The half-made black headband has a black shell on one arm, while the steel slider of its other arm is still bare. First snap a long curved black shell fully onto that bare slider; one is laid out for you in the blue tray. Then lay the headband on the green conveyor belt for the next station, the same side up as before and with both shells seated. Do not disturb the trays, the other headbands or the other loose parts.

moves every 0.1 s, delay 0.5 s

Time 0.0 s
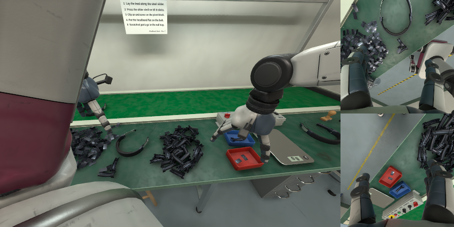C536 R556576308500600500423500564126t500425645i523574647m500574647r477574647e580488239 L435564329500600500577500436126t500576645i523426647m500426647r477426647e491471284

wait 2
L502503499498500500500
L506506497495500499500e498500504
L510510495492499499500e496500506
L513513493489499498500e495500509
L516516490486498498500e494501513
L519518488483498499500e492502515
L522519485480499500500e491502516
L523519482478500501500e490502518
L525517480477500503500e488503520
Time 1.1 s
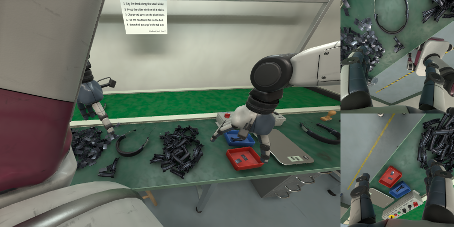C536 R556576309500600500423500564126t500425645i523574647m500574647r477574647e580488239 L439567326502599489578492437126t500576645i523426647m500426647r477426647e490471286

L525515478476501505500e487504521
L526513477476502507500e486505522
L526510478477504509500e485506523
L525506480480507511500e484507523
L524503482483509513500e483507523
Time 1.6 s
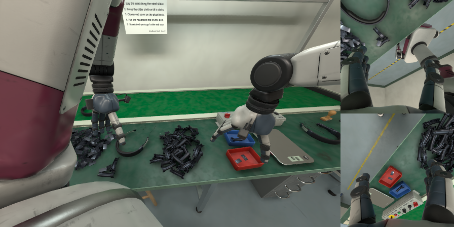C536 R556576308500600500423500564126t500425645i523574647m500574647r477574647e580488238 L450577317500589455579472445126t500576645i523426647m500426647r477426647e486472295

L525501485486511514500e482509524
L526498490491512514500e481510523
L526496495496513513500e480509521
L526494499502514511500e479510521
L526494504507514508500e477512522
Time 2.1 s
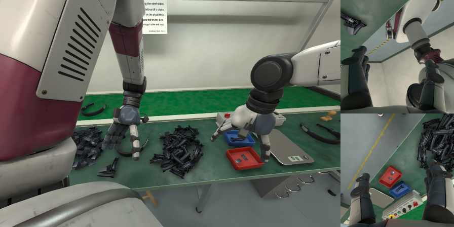C536 R556576309500600500423500564126t500425645i523574647m500574647r477574647e580488239 L463581306479564426580467449126t500576645i523426647m500426647r477426647e479476307

L528496510511513502500e473514523
L530499515513511496500e468517525
L532500522514508489500e463522527
L533501528515505483500e459526527
L532501533515501478500e456528524
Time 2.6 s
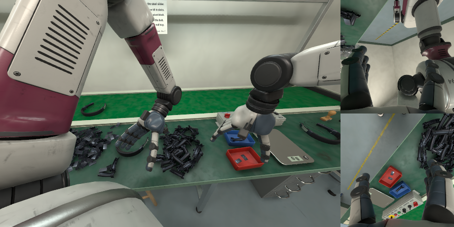C536 R556576309500600500423500564126t500425645i523574647m500574647r477574647e580488239 L476578304448554433571483432126t500576645i523426647m500426647r477426647e469481318

L530499536514498476500e455529520
L526496539514495477500e456531517
L521492539513493478500e458531513
L516489539512491480500e463526508
L511488537511491483500e467524505
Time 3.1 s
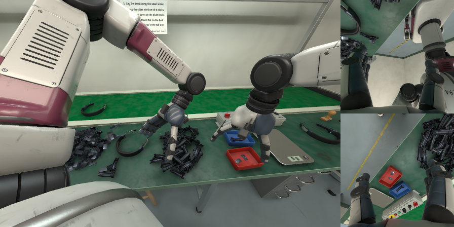C536 R556576309500600500423500564126t500425645i523574647m500574647r477574647e580488239 L492578317455579457559489420126t500576645i523426647m500426647r477426647e451492331

L507488534510491485500e473521503
L503489530508491488500e475518501
L501490525507492490500e479513499
L499492518506494493500e486509499
L500495512504496496500e491507500
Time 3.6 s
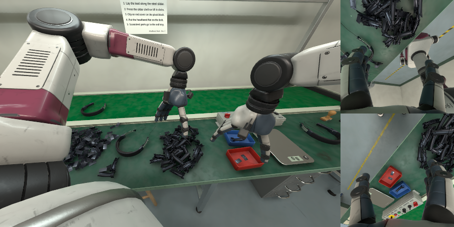C536 R556576309500600500423500564126t500425645i523574647m500574647r477574647e580488239 L503574337492596474564485424126t500576645i523426647m500426647r477426647e431507336

L500498506
L500500502500500499500
hold
L500500499
hold
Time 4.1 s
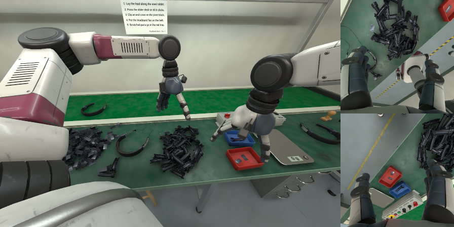C536 R556576308500600500423500564126t500425645i523574647m500574647r477574647e580488239 L504569349510598486570483431126t500576645i523426647m500426647r477426647e422513336

hold
hold
Ri500503499r500503499
Ri500511495r500511495
Ri500517491r500517491
Ri500521487r500521487
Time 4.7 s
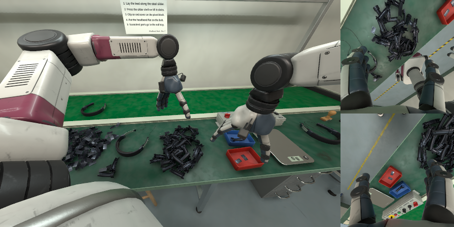C536 R556576308500600500423500564126t500425645i523574647m500574647r477574647e580488239 L504569349511598486570482431126t500576645i523426647m500426647r477426647e421514336

Ri500517489r500517489
Ri500512492r500512492
Ri500508494r500508494
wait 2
R500499500 L500499500
R500498500e501500499 L500498500e500503501
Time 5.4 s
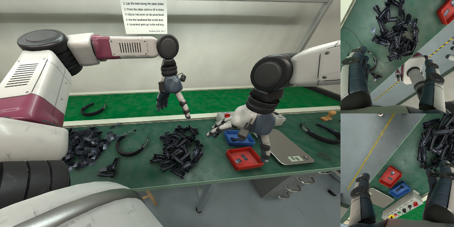C536 R556576308500600500423500564126t500424645i523597634m500574647r477597634e580488238 L504569349511598486570482431126t500576645i523426647m500426647r477426647e421514336

Re503502499 L500498500e499507502
R500499500e505505499 Le499511504
Re507507499 L500499500e499515504
Re508508498 Le499518506
Re508508498 Le500519507
Re508509499 Le501519507
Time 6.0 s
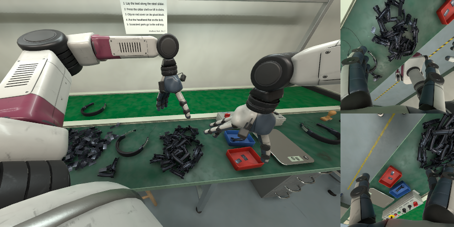C536 R556575308500600500423500564126t500424645i523603629m500574647r477603629e580488238 L504568349511598486570482431126t500576645i523426647m500426647r477426647e421515337

Re509511500 L500499500500500500500e502517506
Re518520502 L500500500e502518507
R500500500e527529505 L500500500e504522508
R500501500e531535508 L501500500e506527511
Re527534509 Le507528512
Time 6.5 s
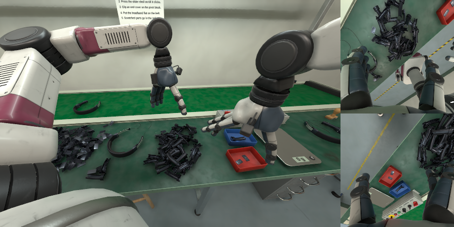C536 R550566302500600500423500564126t500424645i523603629m500574647r477603629e578482231 L499559343511598486570482431126t500576645i523426647m500426647r477426647e415512332

R500500500e520528509 L500500500e507523510
Re514521507 L500501500e506517508
R500501500e509515506 Le505511506
Re505509504 L500502500
hold
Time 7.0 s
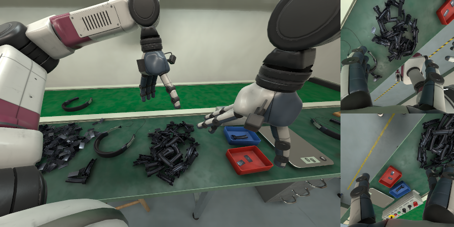C536 R543552292500600500423500564126t500424645i523603629m500574647r477603629e583483225 L491545333512598486570482431126t500576645i523426647m500426647r477426647e410513328

L500501500
hold
hold
hold
R504503504500498500500t500502500m500498500e506509504 L504501503498501499500t500497500i500503500m500503500r500503500
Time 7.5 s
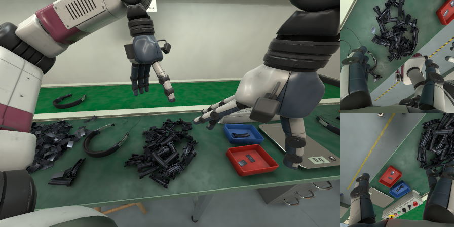C536 R540545288500600500423500564126t500424645i523603629m500574647r477603629e585483223 L488539330512598486570482431126t500576645i523426647m500426647r477426647e408512327

R508506510501495500500t500511500m500489500e511519510 L508502505496502497500t500489500i500511500m500511500r500511500
R516513519502490500500t500512500m500488500e516530515 L515504509493504495500t500488500i500512500m500512500r500512500e511510509
R522517526503485499500t500511499m500489499e517538518 L521504513491506492500t500490500i500511500m500511500r500511500e514514512
R527521531503482498500t500508499m500490499e514539518 L526505515488507490500t500492500i500511500m500511500r500511500e518515512
R529523534503481498500t500507500m500489500e509532515 L529506517487508489500t500493500i500511500m500511500r500511500e519512510
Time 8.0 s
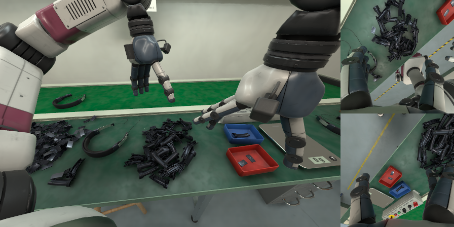C536 R540546289500600500423500563126t500424645i523603629m500574647r477603629e586485224 L488539330511598486570482431126t500576645i523426647m500426647r477426647e409512327

R530523535504480499500t500506500m500488500e505525512 L530506517486508488500t500494500i500511500m500511500r500511500e521510510
R531522535505480499500t500507500m500489500e503523512 L529506517486508488500t500494500i500511500m500511500r500511500
R531523536505480498500t500507500m500495500e501522511 L527506516488507489500t500493499i500511500m500511500r500511500
R530523536505481498500t500508500m500496500 L525505514490506490500t500492499i500511500m500511500r500511500
R530524536504482498500t500508500 L518504510492505493500t500491500i500512500m500512500r500512500
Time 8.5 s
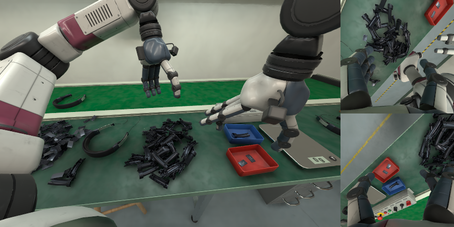C536 R550553301501600504410499544100t500439645i523603629m500557646r477603629e593502232 L498541335521593469560462429101t500562646i523443647m500443647r477443647e417518333

R531525536504485498500t500501500m500493500 L511503507495503495500t500490500i500512500m500512500r500512500
R529526534503490499500t500511500i500498502m500476497r500498502 L505502504t500490500i500512500m500512500r500512500
R526524531502494499500t500503500i500500499m500501500r500500499 L502500501499500499500t500490500i500512500m500512500r500512500
R519519523t500503499m500506500 Lt500490500i500513500m500513500r500513500
R512513515t500500499 Lt500488500i500506500m500506500r500506500
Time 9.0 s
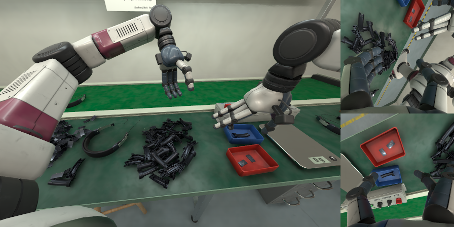C536 R566565319500599511401499510080t500448645i523603629m500546647r477603629e592513239 L512543343532578446541438434075t500552645i523459647m500459647r477459647e429521337

R506506508i500504496r500504496 Lt500488500i500506500m500506500r500506500
Ri500504496r500504496 Lt500488500
Lt500487500
L500501500t500495499i500503499m500503499r500503499
Lt500487496i500507498m500507498r500507498
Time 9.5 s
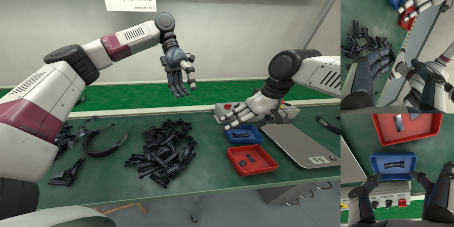C536 R579577334499599513400499497069t500454645i523600632m500541646r477600632e585522247 L514543344533575443538434435044t500539645i523477647m500477647r477477647e430522337

R500502501 Lt500496499i500501499m500501499r500501499
R501505502 Li500498500m500498500r500498500
R501510502 Li500496501m500496501r500496501
R501516503 Lt500501501
R500520502 Lt500500501
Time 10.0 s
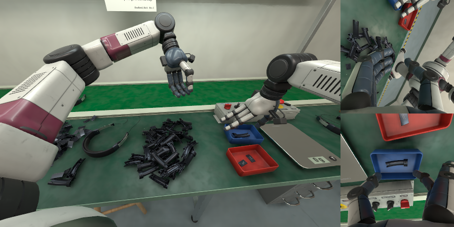C536 R580578335499599513400500497072t500454645i523599632m500543646r477599632e584523248 L514543344533575443538434435025t500524645i523482647m500482647r477482647e430522337

R500521501
R500518500
R500514500
R500510500
R500507500
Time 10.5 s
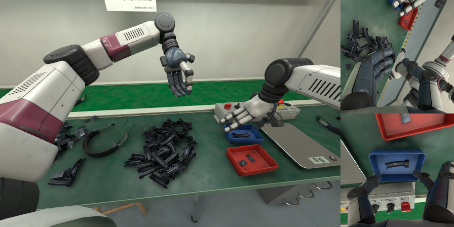C536 R580583336499599513400500497072t500454645i523599632m500544646r477599632e584526249 L514543344533575443538434435022t500521644i523481647m500481647r477481647e430522337

hold
hold
Rm500501500
Rm500502501
hold
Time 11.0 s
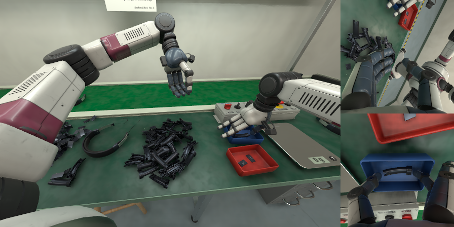C536 R580590336499599513400500497072t500454645i523599632m500543646r477599632e584529249 L514543344533575443538434435022t500521645i523481647m500481647r477481647e430522337

Rt500504500i500504497m500496500r500504497
R500501500t500505501
Rt500505500
Rt500505500m500495500
Rt500501500m500497500
Rt500504500i500497503m500492500r500497503
Ri500494505r500494505
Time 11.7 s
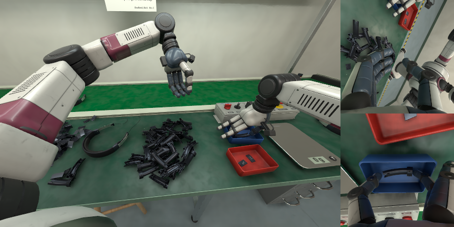C536 R580591336499599514400500497068t500456645i523601631m500541647r477601631e584529249 L514543344533575443538434435022t500521645i523481647m500481647r477481647e430522337

Ri500494505m500492499r500494505
Rt500505500i500494504r500494504
Ri500494504r500494504
Ri500494505r500494504
Ri500494504r500494504
R500499500i500495503r500494504
R500497500i500501499
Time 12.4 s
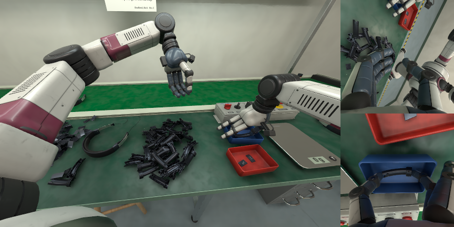C536 R580591336499599514400500497064t500458645i523597634m500539647r477597634e584529249 L514543344533575443538434435022t500521645i523481647m500481647r477481647e430522337

R500492500e500499500
R500486500e500496500
R499478500501500500500e501491498
R496472500502499500500
R490468498504498502500
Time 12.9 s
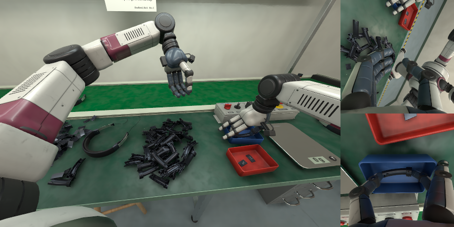C536 R580591336499599514400500497064t500458645i523588641m500539646r477588640e584529249 L514543344533575443538434435022t500521645i523481647m500481647r477481647e430522337

R482468496507495503500
R474472494511493504500
R467476493514491505500
R463480492515490507500e525496476
R462485492516490507500e523502479
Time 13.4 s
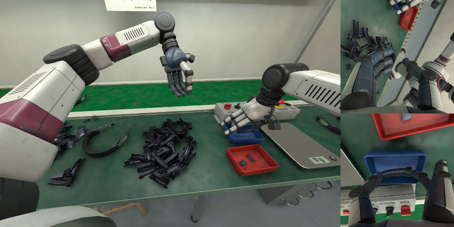C536 R579580336499599516400500496064t500458645i523590640m500539646r477587640e586523247 L514543344533575443538434435022t500521645i523481647m500481647r477481647e430522337

R462489492516490507500e520505481
R462491493516489507500e517507484 L501502498
R462493493516489507500e515509486 L502504496
R462494493516490507500e513511489 L503508494
R462494493516490506500e511512491 L504510492
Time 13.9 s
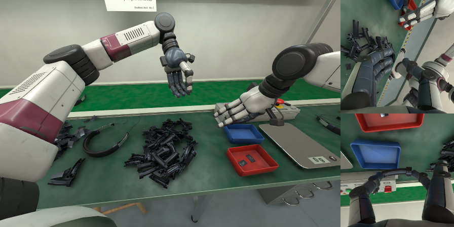C536 R563567333488592536402494481064t500458645i523590639m500539646r477587641e597518236 L514543344533575443538434435022t500521645i523481647m500481647r477481647e430522337

R462493492516489506500 L505512490
R464493493516490507500 L506512490
R467494494514491506500 L505511491
R473496494511492505500 L504509493
R480497496508494503500 L502507495
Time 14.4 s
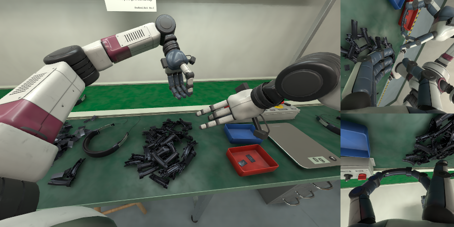C536 R545563330472578555407492464064t500458645i523590639m500539646r477587641e603521230 L515545342533575443538434435022t500521645i523481647m500481647r477481647e430523337

R490498498505497502500 L502504497
R496500499
R499501500501499501500 L500500500
R500501500
R500500500
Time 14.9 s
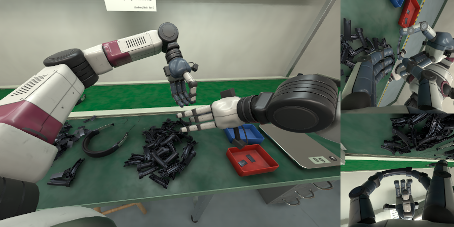C536 R526559327454558567416495447064t500458645i523590639m500539646r477587641e606526228 L518551337533575443538434435022t500521645i523481647m500481647r477481647e428525337

hold
L501502499
L502504497
L503507494
L504510492
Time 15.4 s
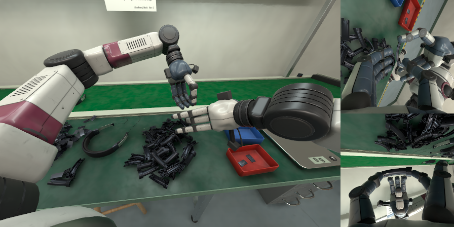C536 R524559327452555568417496445064t500458645i523590639m500539646r477587641e606527228 L518552337533575443538434435022t500521645i523481647m500481647r477481647e428525337

L505512491
L505512491
L504511492
L503508494
L503505496500499500500
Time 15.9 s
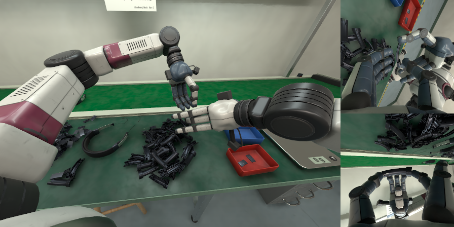C536 R524559327452555568417496445064t500458645i523590639m500539646r477587641e606527228 L519553336533575443538434435022t500521645i523481647m500481647r477481647e428525338

L502503497
hold
L500501500
hold
Lt500495500i500505500m500505500r500505500
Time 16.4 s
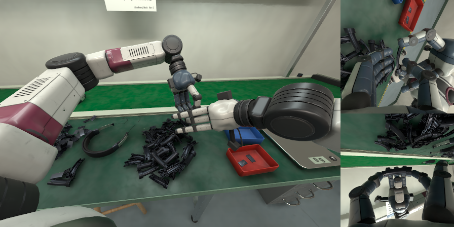C536 R524559327452555568417496445064t500458645i523590639m500539646r477587641e606527228 L521559331533575443538434435022t500521645i523481647m500481647r477481647e428527338

hold
Lt500495500i500505500m500505500r500505500
Lt500495500i500505500m500505500r500505500
Lt500495500i500505500m500505500r500505500
Lt500495500i500505500m500505500r500505500
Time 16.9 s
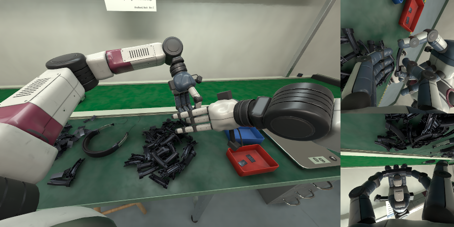C536 R524559327452555568417496445064t500458645i523590639m500539646r477587641e606527228 L521560331533575443539434435021t500521645i523481647m500481647r477481647e428527338

Lt500497500i500505500m500505500r500505500
Lt500500499i500505500m500505500r500505500
Lt500498500i500503500m500501500r500503500
Lt500495498i500501499m500502499r500501499
Lt500492497i500501498m500502498
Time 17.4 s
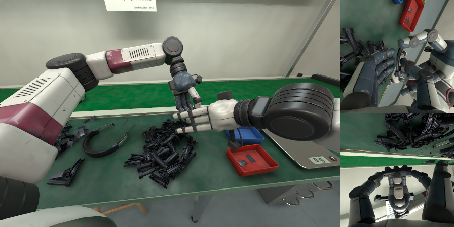C536 R524559327452555568417496445064t500458645i523590639m500539646r477587641e606527228 L522560331533575443538434435007t500514645i523489647m500489647r477489647e428527338

Li500501499r500501499
Li500502499m500504498r500502499
Lm500504499r500503499
hold
hold
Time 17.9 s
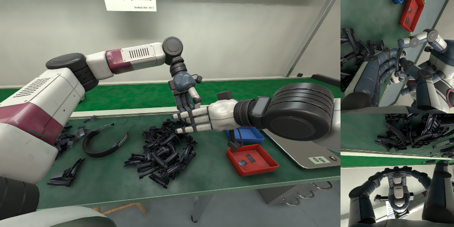C536 R524559327452555568417496445064t500458645i523590639m500539646r477587641e606527228 L521560331533575443538434435004t500513646i523493647m500491647r477493647e428527338

Rt500503500i500502499m500497500
Rt500501500i500501500m500500501
Rt500498500m500502500
Rt500497500m500503500
Rt500496500m500504499
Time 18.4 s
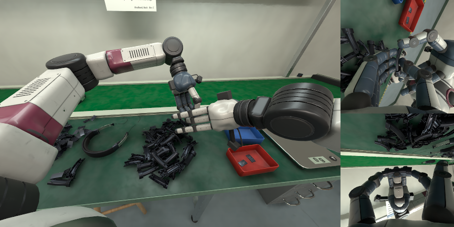C536 R524559327452555568417496445064t500458645i523590639m500539646r477587641e606527228 L522560331533575443538434435003t500512645i523493646m500491647r477493646e428527338

Rt500493500i500504497m500507500r500504497
Rt500495500i500506495r500510493
Ri500505496r500512492
Ri500510492r500509493
Rr500506495
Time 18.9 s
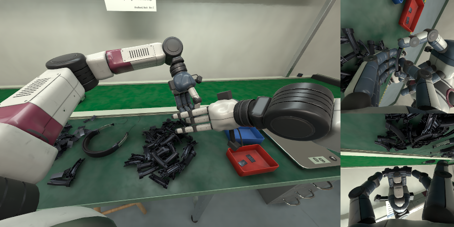C536 R524559327452555568417496445069t500455645i523590640m500542647r477587641e606527228 L521560331533575443539434435003t500512645i523493646m500491647r477493646e428527338

R501499499r500503497
R503498497i500504497
R505495493i500504496r500504496e504500494 L499498501
R508491489e507499489 L498495503
R511489485i500504497r500504496e510496484 L494492506501500501500
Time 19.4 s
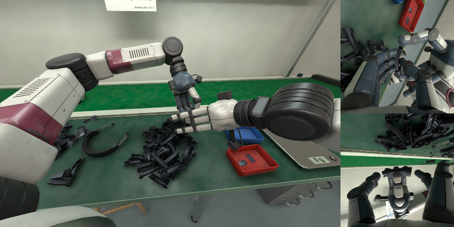C536 R524559327452555568417496445079t500451645i523594637m500548647r477599632e606527228 L521560331533575443539434435003t500512645i523493646m500491647r477493646e428527338

R515487480r500504496e513494478 L487490509502500501500t500494498i500502500m500505498
R519489476e515495473 L477491509505500503500
R522490474e516498470 L466494508508500505500
R522492474e515499469 L456498506511499507500
R521495477r500504496e512501472 L450503505512499509500
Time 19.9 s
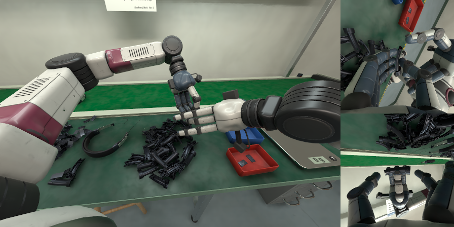C536 R527556323452555568417496445080t500451645i523600631m500548647r477598634e608527226 L521559332533575443539434435003t500512645i523493646m500491647r477493646e428527338

R516496482e509501477 L447505503513499509500
R511498487e506502484 L446506502514499510500
R507499493 L445506503514499510500
L446506503514499510500
Rr500504497 L446506502514499510500
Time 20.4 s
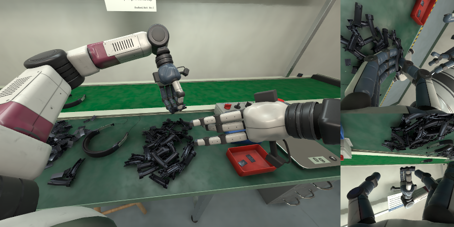C536 R538551310452555569417496445080t500451645i523603629m500548647r477597634e617525209 L502556336526586456545449427003t500512645i523493647m500491647r477493646e414524333

L446507502514499510500
L446507502514499510500
Rr500504496 L446506503514499510500
L446507503513499509500
Rr500504497e500500501 L446510503511499508500e471519470
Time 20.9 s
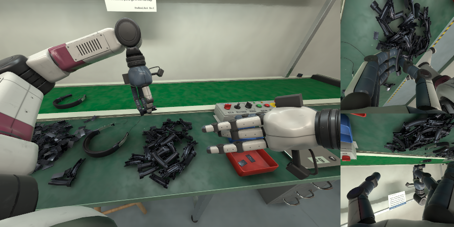C536 R541550306452555568417496445080t500451645i523603629m500548647r477597634e619526204 L474560338513597480553476419003t500512645i523493647m500491647r477493646e396528324

Rr500502498 L450513504509499507500e472515466
Rr500504496 L455515505505499505500e475510467
Rr500502498 L465513505503500503500
L475511503
L486507502
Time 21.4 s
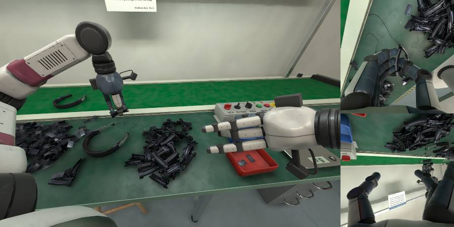C536 R541550306452555568417496445080t500451645i523603629m500548647r477599632e619526204 L446564340499600503557503418003t500512645i523493647m500491647r477493646e379538310

hold
hold
hold
L501504500
L502509500500501500500
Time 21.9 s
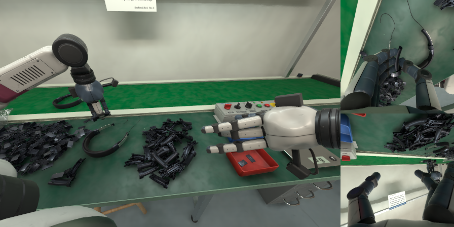C536 R541550306452555568417496445080t500451645i523603629m500548647r477603629e618526204 L429570342494599508557510418003t500512645i523493647m500491647r477493646e371542298

L503518500500502500500
L503525501500503500500
L503529501
L503530501500502499500
L503528500500502499500
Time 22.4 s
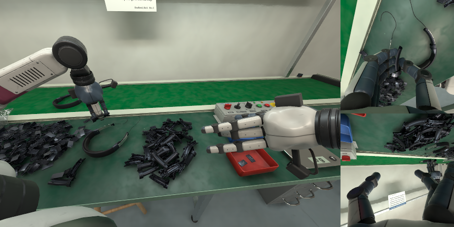C536 R541550306452555568417496445080t500451645i523603629m500548647r477603629e618526204 L429572342493599508556511418003t500512645i523493647m500491647r477493646e370542297

L502523500
L501517500
L500512500
L499507500
L499504500t500496499i500502499r500501500
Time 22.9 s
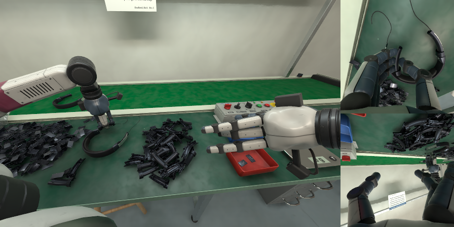C536 R541550306452555568417496445080t500451645i523603629m500548647r477603629e618526204 L431586343494599508553510416003t500512645i523493647m500491647r477493646e369543295

Lt500499500i500501500m500502500
Lt500501500i500499500m500499500r500499500
Lt500502500i500498500m500498500r500498500
Lt500503500i500496500m500496500r500496500
Lt500504500i500496500m500496500r500495500
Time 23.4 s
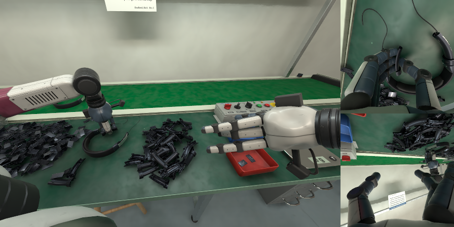C536 R541550306452555568417496445080t500451645i523603629m500548647r477603629e618526204 L431592343494599508553510416003t500512645i523493647m500491647r477492646e368543294

Lt500504500
Lt500504500i500498500r500498500
Lt500504500
hold
hold
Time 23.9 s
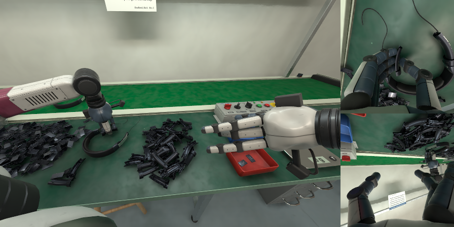C536 R541550306452555568417496445080t500451645i523603629m500548647r477603629e618526204 L431592343494599508553510416009t500514645i523489647m500488647r477489647e368543294

Lt500502500
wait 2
L500499500
L500497500t500505500i500493500m500495500r500494500
L500494501t500512500i500485500m500486500r500486500
L500491502t500519500i500479500m500480499r500479500
L499489503t500515500i500482500m500482499r500482500
L498488504499500500500i500487500
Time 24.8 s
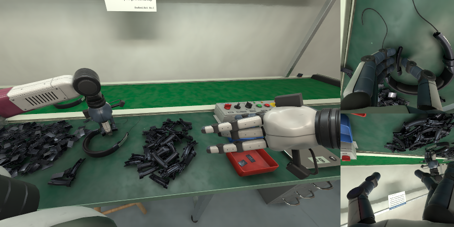C536 R541550306452555568417496445080t500451645i523603629m500548647r477603629e618526204 L431592343494599508553510416015t500519645i523488647m500486647r477487647e368543294

L497490505497499498500m500495500
L497493506496498497500i500497500
L498496506496497497500
L498498505496496498500
L498500503496497498500
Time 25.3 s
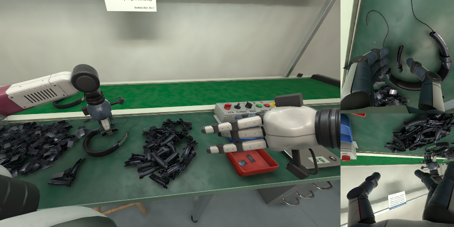C536 R541550306452555568417496445080t500451645i523603629m500548647r477603629e618526204 L431588343495599508553510416050t500534645i523468647m500467647r477468647e369543295

hold
L499500501499499499500
L500500501
hold
hold
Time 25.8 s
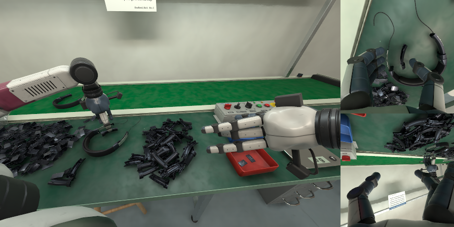C536 R541550306452555568417496445080t500451645i523603629m500548647r477603629e618526204 L429585346499600501557502418055t500537645i523464647m500464647r477465647e370543296

hold
L500504500
L499509501500499500500
L499514502
L500516501500499500500
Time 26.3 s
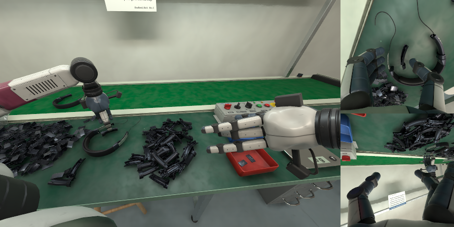C536 R541550306452555568417496445080t500451645i523603629m500548647r477603629e618526204 L429585346500600500558500419055t500537645i523464647m500464647r477464647e370543296

L501513499
L502507497
L504502495
L506500493
L508500491
L509500490
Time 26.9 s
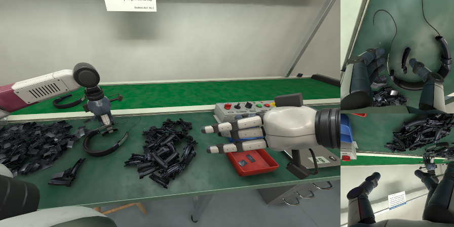C536 R541550306452555568417496445080t500451645i523603629m500548647r477603629e618526204 L429591347500600499559500419055t500537645i523464647m500464647r477464647e369543296

L508500491
L507500493
L506500496
L504500498
hold
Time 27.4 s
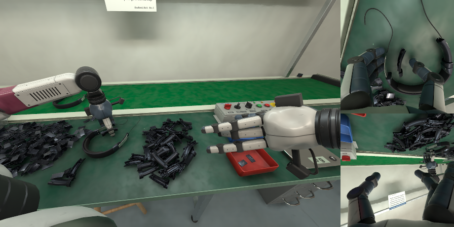C536 R541550306452555568417496445080t500451645i523603629m500548647r477603629e618526204 L432592343500600500559500419055t500537645i523464647m500464647r477464647e369543296

L500500501
L498500504500502500500
L496501507500504500500t500496500i500505500m500504500r500504500
L495501508500504500500t500488500i500512500m500512500r500512500
L495500508500504500500i500512500m500512500r500512500
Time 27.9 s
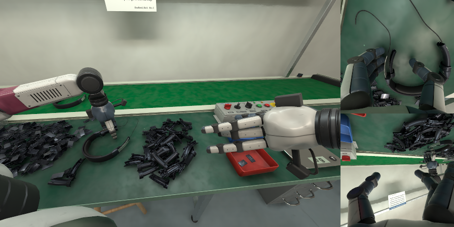C536 R541550306452555568417496445080t500451645i523603629m500548647r477603629e618526204 L435592341500600500559500419055t500537645i523464647m500464647r477464647e370542296

L497500506t500488500i500513500m500512500r500512500
Lt500496499i500503499m500502499r500502499
Lt500486496i500508498m500508498r500508498
Lt500497500i500501500m500501500r500501500
Lt500488497i500507499m500507499r500507499
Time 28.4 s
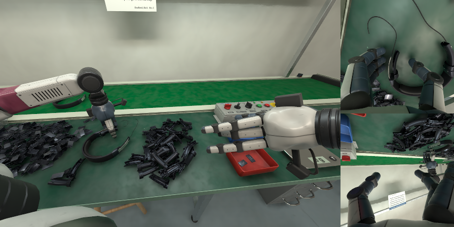C536 R541550306452555568417496445080t500451645i523603629m500548647r477603629e618526204 L433592344500600500555500417044t500532645i523470647m500470647r477470647e370542297

Lt500501502i500501501m500501501r500501501
Lt500494498i500504499m500504499r500504499
Lt500504502i500499501m500499501r500499501
hold
Lm500499501r500499501
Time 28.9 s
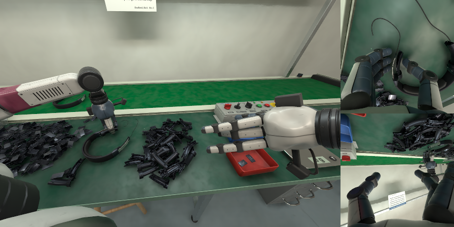C536 R541550306452555568417496445080t500451645i523603629m500548647r477603629e618526204 L433592345500600500554500416022t500520644i523480646m500479646r477479646e370542297

hold
hold
L500500503500502500500
L499500506500503500500
L497500506500503500500
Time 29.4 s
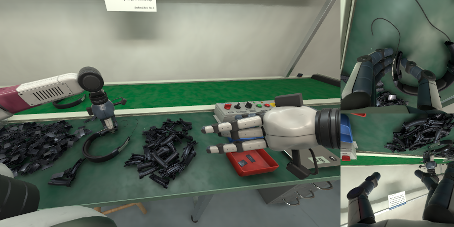C536 R541550306452555568417496445080t500451645i523603629m500548647r477603629e618526204 L433592345500600500554500416020t500519644i523481647m500481647r477481647e370542297

L495500505
L494500502
L494500500
L494500499
L495500499
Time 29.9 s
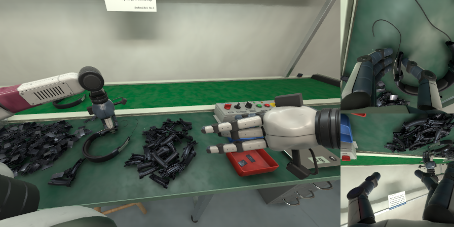C536 R541550306452555568417496445080t500451645i523603629m500548647r477603629e618526204 L433592346500600500552500414021t500520645i523481647m500481647r477481647e370542297

L495500499
L495500499t500495500i500505500m500504500r500505500
L494499500i500506500m500505500
L494498501t500495500i500506500m500505500r500506500
L494498501t500501500i500506500m500505500r500506500
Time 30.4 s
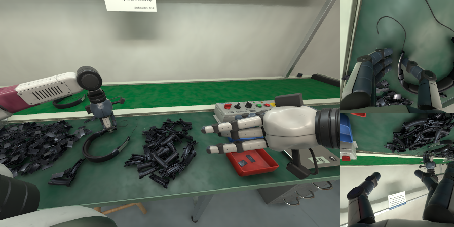C536 R541550306452555568417496445080t500451645i523603629m500548647r477603629e618526204 L430592347500600500551500414022t500520645i523481647m500481647r477481647e369543296

L494499500i500506500m500505500r500506500
L495500500i500506500m500505500r500506500
L495500500i500506500m500506500r500506500
L496500501i500505500m500506500r500506500
Lt500498499i500502499m500501499r500501499
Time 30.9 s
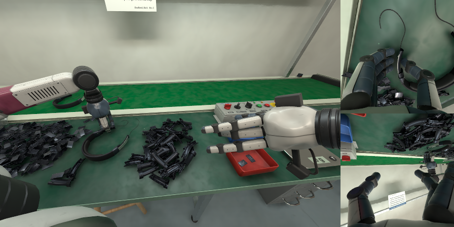C536 R541550306452555568417496445080t500451645i523603629m500548647r477603629e618526204 L427591347500600500551500414013t500517645i523487647m500486647r477486647e368543294

Lt500489497i500505498m500504498r500504498
Lt500479491i500510495m500509495r500509495
Lt500470484i500516492m500514493r500515493
Lt500471483i500518490m500516492r500515492
Li500517491m500517492
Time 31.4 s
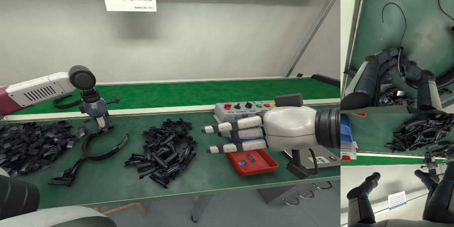C536 R541550306452555568417496445080t500451645i523603629m500548647r477603629e618526204 L424591347500600500551500414009t500519645i523494647m500492647r477494647e368543292

hold
hold
L500500500502500502500t500477488i500512494m500512494r500512494
L500499499505500503500t500482492i500509496m500509496r500509496
L500499499506500503500t500488495i500506497m500506497r500506497
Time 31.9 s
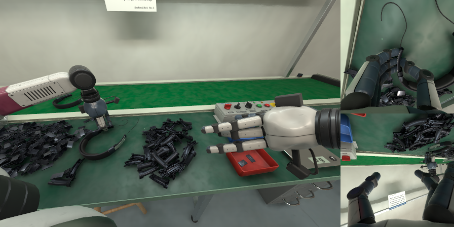C536 R541550306452555568417496445080t500451645i523603629m500548647r477603629e618526204 L424591347500600500551500414001t500514644i523496646m500494646r477496645e368543292

L500500499504500502500t500493497i500504498m500504498r500504498
L500501500499500500500t500495499i500503499m500503499r500503499
L500500501494500497500t500497499i500503499m500503499r500503499
L499500501493500495500t500497499i500502499m500503499r500502499
L499500501493500495500t500498499m500503499
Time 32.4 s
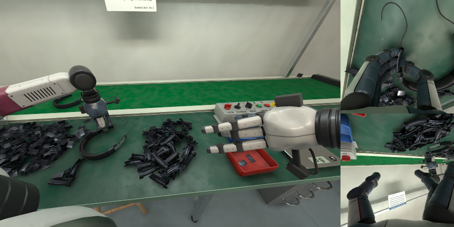C536 R541550306452555568417496445080t500451645i523603629m500548647r477603629e618526204 L424591347498600503551504414002t500514644i523496646m500494646r477496645e367543292

L500500501494500496500
L500500501495500497500t500498500i500502499
L500500500500500500500t500498500m500502499r500501500
L500500499504500503500t500498500i500501500
L500500499505500504500t500499500m500501500
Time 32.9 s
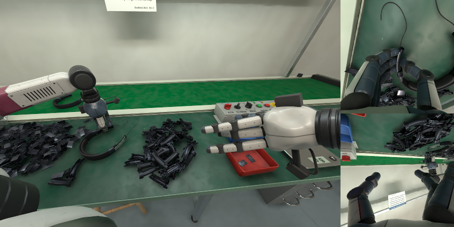C536 R541550306452555568417496445080t500451645i523603629m500548647r477603629e618526204 L424591347500600500551500414004t500515645i523495647m500493646r477495646e368543292

L500500500504500502500t500501500i500499500m500499500r500499500
Lt500502500i500498500m500498500r500498500
L500500500t500503500i500496500m500496500r500496500
Lt500504499i500495500m500495500r500495500
Lt500506499i500488500m500490500r500489500
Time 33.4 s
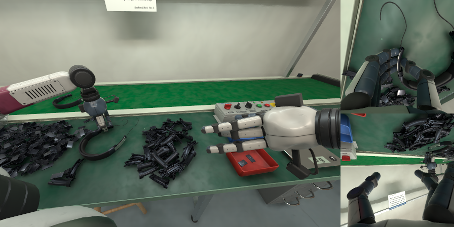C536 R541550306452555568417496445080t500451645i523603629m500548647r477603629e618526204 L424591347501600498551497414005t500517645i523495647m500493646r477495646e368543293

Lt500503500
Lt500499500r500492500
hold
L501500500500499500500t500495500i500505500m500504500r500504500
L504501500500498500500t500495500r500504500
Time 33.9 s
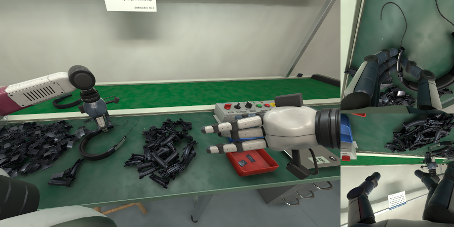C536 R541550306452555568417496445080t500451645i523603629m500548647r477603629e618526204 L424591347500600500551500414013t500520645i523491647m500489646r477491646e367543292

L505501500500497500500t500495500
Lt500495500i500506500m500504500r500504500
Lt500495500i500505500m500504500r500504500
Lt500495500i500505500m500504500
Lt500495500i500506499m500504500r500504500
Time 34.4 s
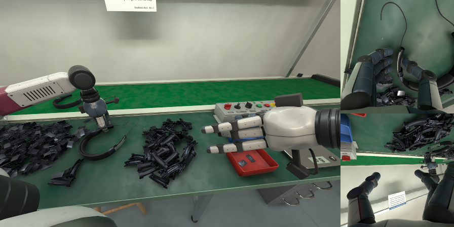C536 R541550306452555568417496445080t500451645i523603629m500548647r477603629e618526204 L424591347500600500552500414018t500519645i523484647m500484646r477484646e368543292

Lt500501500i500505500m500505500r500504500
Lt500501500i500501500m500499500r500504500
Lt500492497i500504499m500503499r500502499
L500497500t500478490i500509496m500509496r500507497
L500493500t500469481i500515492m500516492r500513493
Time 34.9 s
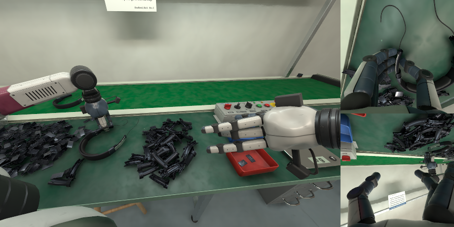C536 R541550306452555568417496445080t500451645i523603629m500548647r477603629e618526204 L426592347500600500554500416006t500513645i523492647m500489646r477489646e368543293

L500487503500498500500t500469480i500517491m500517492r500515492
L500482507500495500500m500518492r500517492
L499478513499490500500t500471482i500517491
L498476519499486500500m500518491
L498480524500483501500i500518491
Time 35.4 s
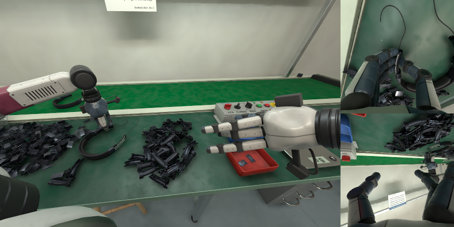C536 R541550306452555568417496445080t500451645i523603629m500548647r477603629e618526204 L425590347500600500554500416002t500511645i523494647m500491646r477491646e368543293

L498486527500481501500
L498492528500480500500
L497496528500480500500
L497499527501481501500
L498500527501481501500
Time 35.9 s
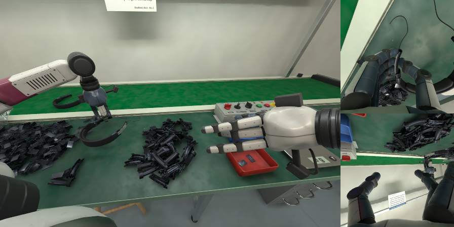C536 R541550306452555568417496445080t500451645i523603629m500548647r477603629e618526204 L425580355500600500569500427001t500510644i523494647m500491646r477491646e371541299

L498500527500480500500
L497500527500480500500
L497500527501480500500
L498500528501481500500
L498499528501481500500
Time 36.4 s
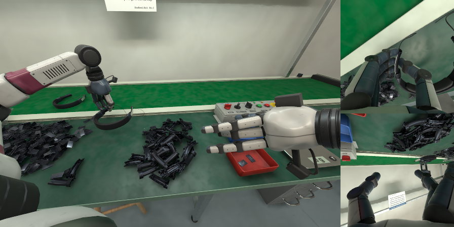C536 R541550306452555568417496445080t500451645i523603629m500548647r477603629e618526204 L424578367500600499588500453001t500510644i523494647m500491646r477491646e376539306

L497499527500480501500
L497500527501480501500
L498501527501480500500
L498502527501481500500
L498504528501481500500
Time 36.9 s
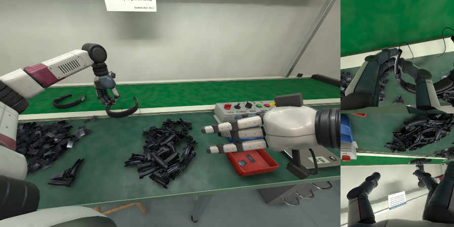C536 R541550306452555568417496445080t500451645i523603629m500548647r477603629e618526204 L422578382500600499599499486001t500510644i523494647m500491646r477491646e383537314

L498508528501480500500
L497512527501480500500t500472483r500517491
L497514527500481501500
L498515526500482501500
L499515521501485500500
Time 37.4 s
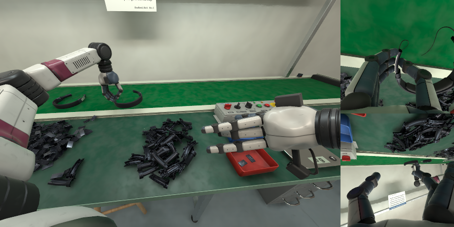C536 R541550306452555568417496445080t500451645i523603629m500548647r477603629e618526204 L421578398500600499597500525001t500510644i523494647m500491646r477491646e395535324

L498515516501489500500
L499514509501493500500
L500512504
L500508502
L500504501
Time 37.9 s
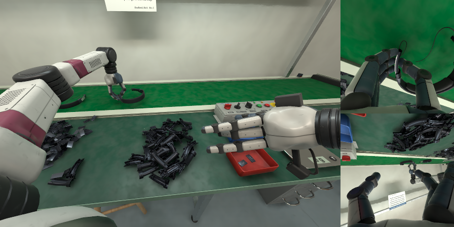C536 R541550306452555568417496445080t500451645i523603629m500548647r477603629e618526204 L420585410500600499583500555001t500510644i523494647m500491646r477492646e409534333

L500502500
hold
hold
Lt500473484i500519490m500519491
hold
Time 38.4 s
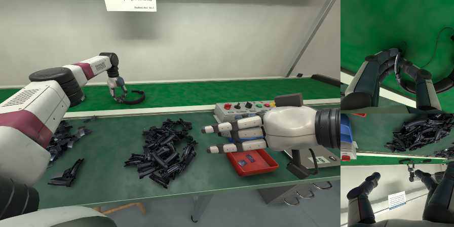C536 R541550306452555568417496445080t500451645i523603629m500548647r477603629e619526204 L420591413500600499580500560001t500510644i523494647m500491646r477492646e413536334

Lt500485493i500510495m500510496r500509496
Lt500499500i500500501m500500501r500500501
Lt500501500i500498500m500498500r500498500
Lt500502500i500497500m500497500r500497500
Lt500503499i500497499m500497499r500496499
Lt500507499i500490499m500494499r500493500
Lt500508500i500492500m500495500
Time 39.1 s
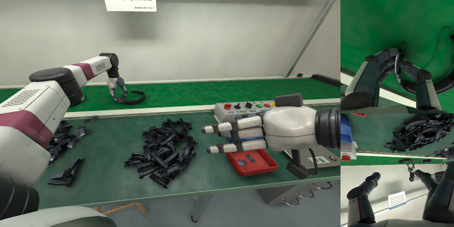C536 R541550306452555568417496445080t500451645i523603629m500548647r477603629e618526204 L419591413500600500580500560003t500511644i523493647m500490647r477491646e413536334

Lt500505501
hold
hold
L500499500t500502500i500497500m500497500r500497500
L500495500
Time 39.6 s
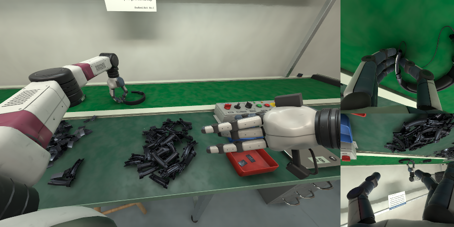C536 R541550306452555568417496445080t500451645i523603629m500548647r477603629e618526204 L419591413501600500580500560012t500516644i523487647m500485646r477486646e413536334

L500488499t500502500
L501481498
L501473494t500508500i500492500m500492500r500492500e493494497
L502466488t500509500i500492500m500491500r500492500
L502461482m500493500
L503461478t500504500
L503468480
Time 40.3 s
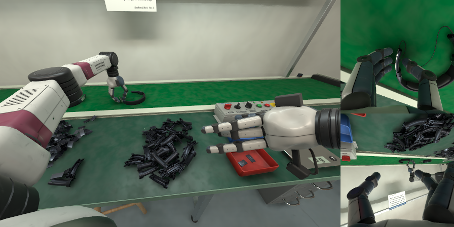C536 R541550306452555568417496445080t500451645i523603629m500548647r477603629e618526204 L419588413501600500580500560023t500521645i523480647m500481647r477481646e413534334

L502478486r500499500
L501487492
hold
L501499499
hold
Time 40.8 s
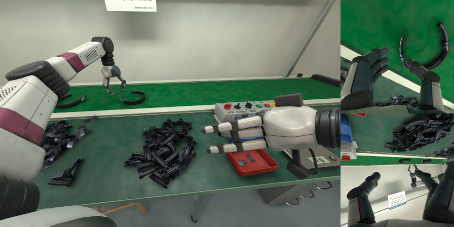C536 R541550306452555568417496445080t500451645i523603629m500548647r477603629e618526204 L421569405500600500580499560039t500529645i523473647m500473647r477473646e403530329

hold
hold
hold
L500500500
hold
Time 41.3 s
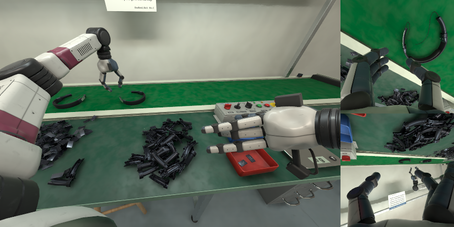C536 R541550306452555568417496445080t500451645i523603629m500548647r477603629e618526204 L421565402501600500580500560039t500529645i523473647m500472647r477472646e402529328

hold
hold
hold
hold
hold
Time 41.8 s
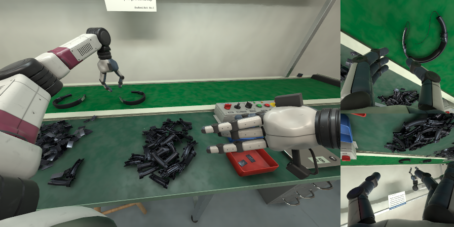C536 R541550306452555568417496445080t500451645i523603629m500548647r477603629e618526204 L421565402501600500580500560039t500529645i523473647m500472647r477472646e402529328

hold
hold
hold
hold
hold
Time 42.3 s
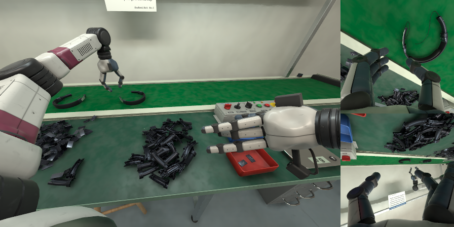C536 R541550306452555568417496445080t500451645i523603629m500548647r477603629e618526204 L421565402501600500580500560039t500529645i523473647m500472647r477472646e402529328

done
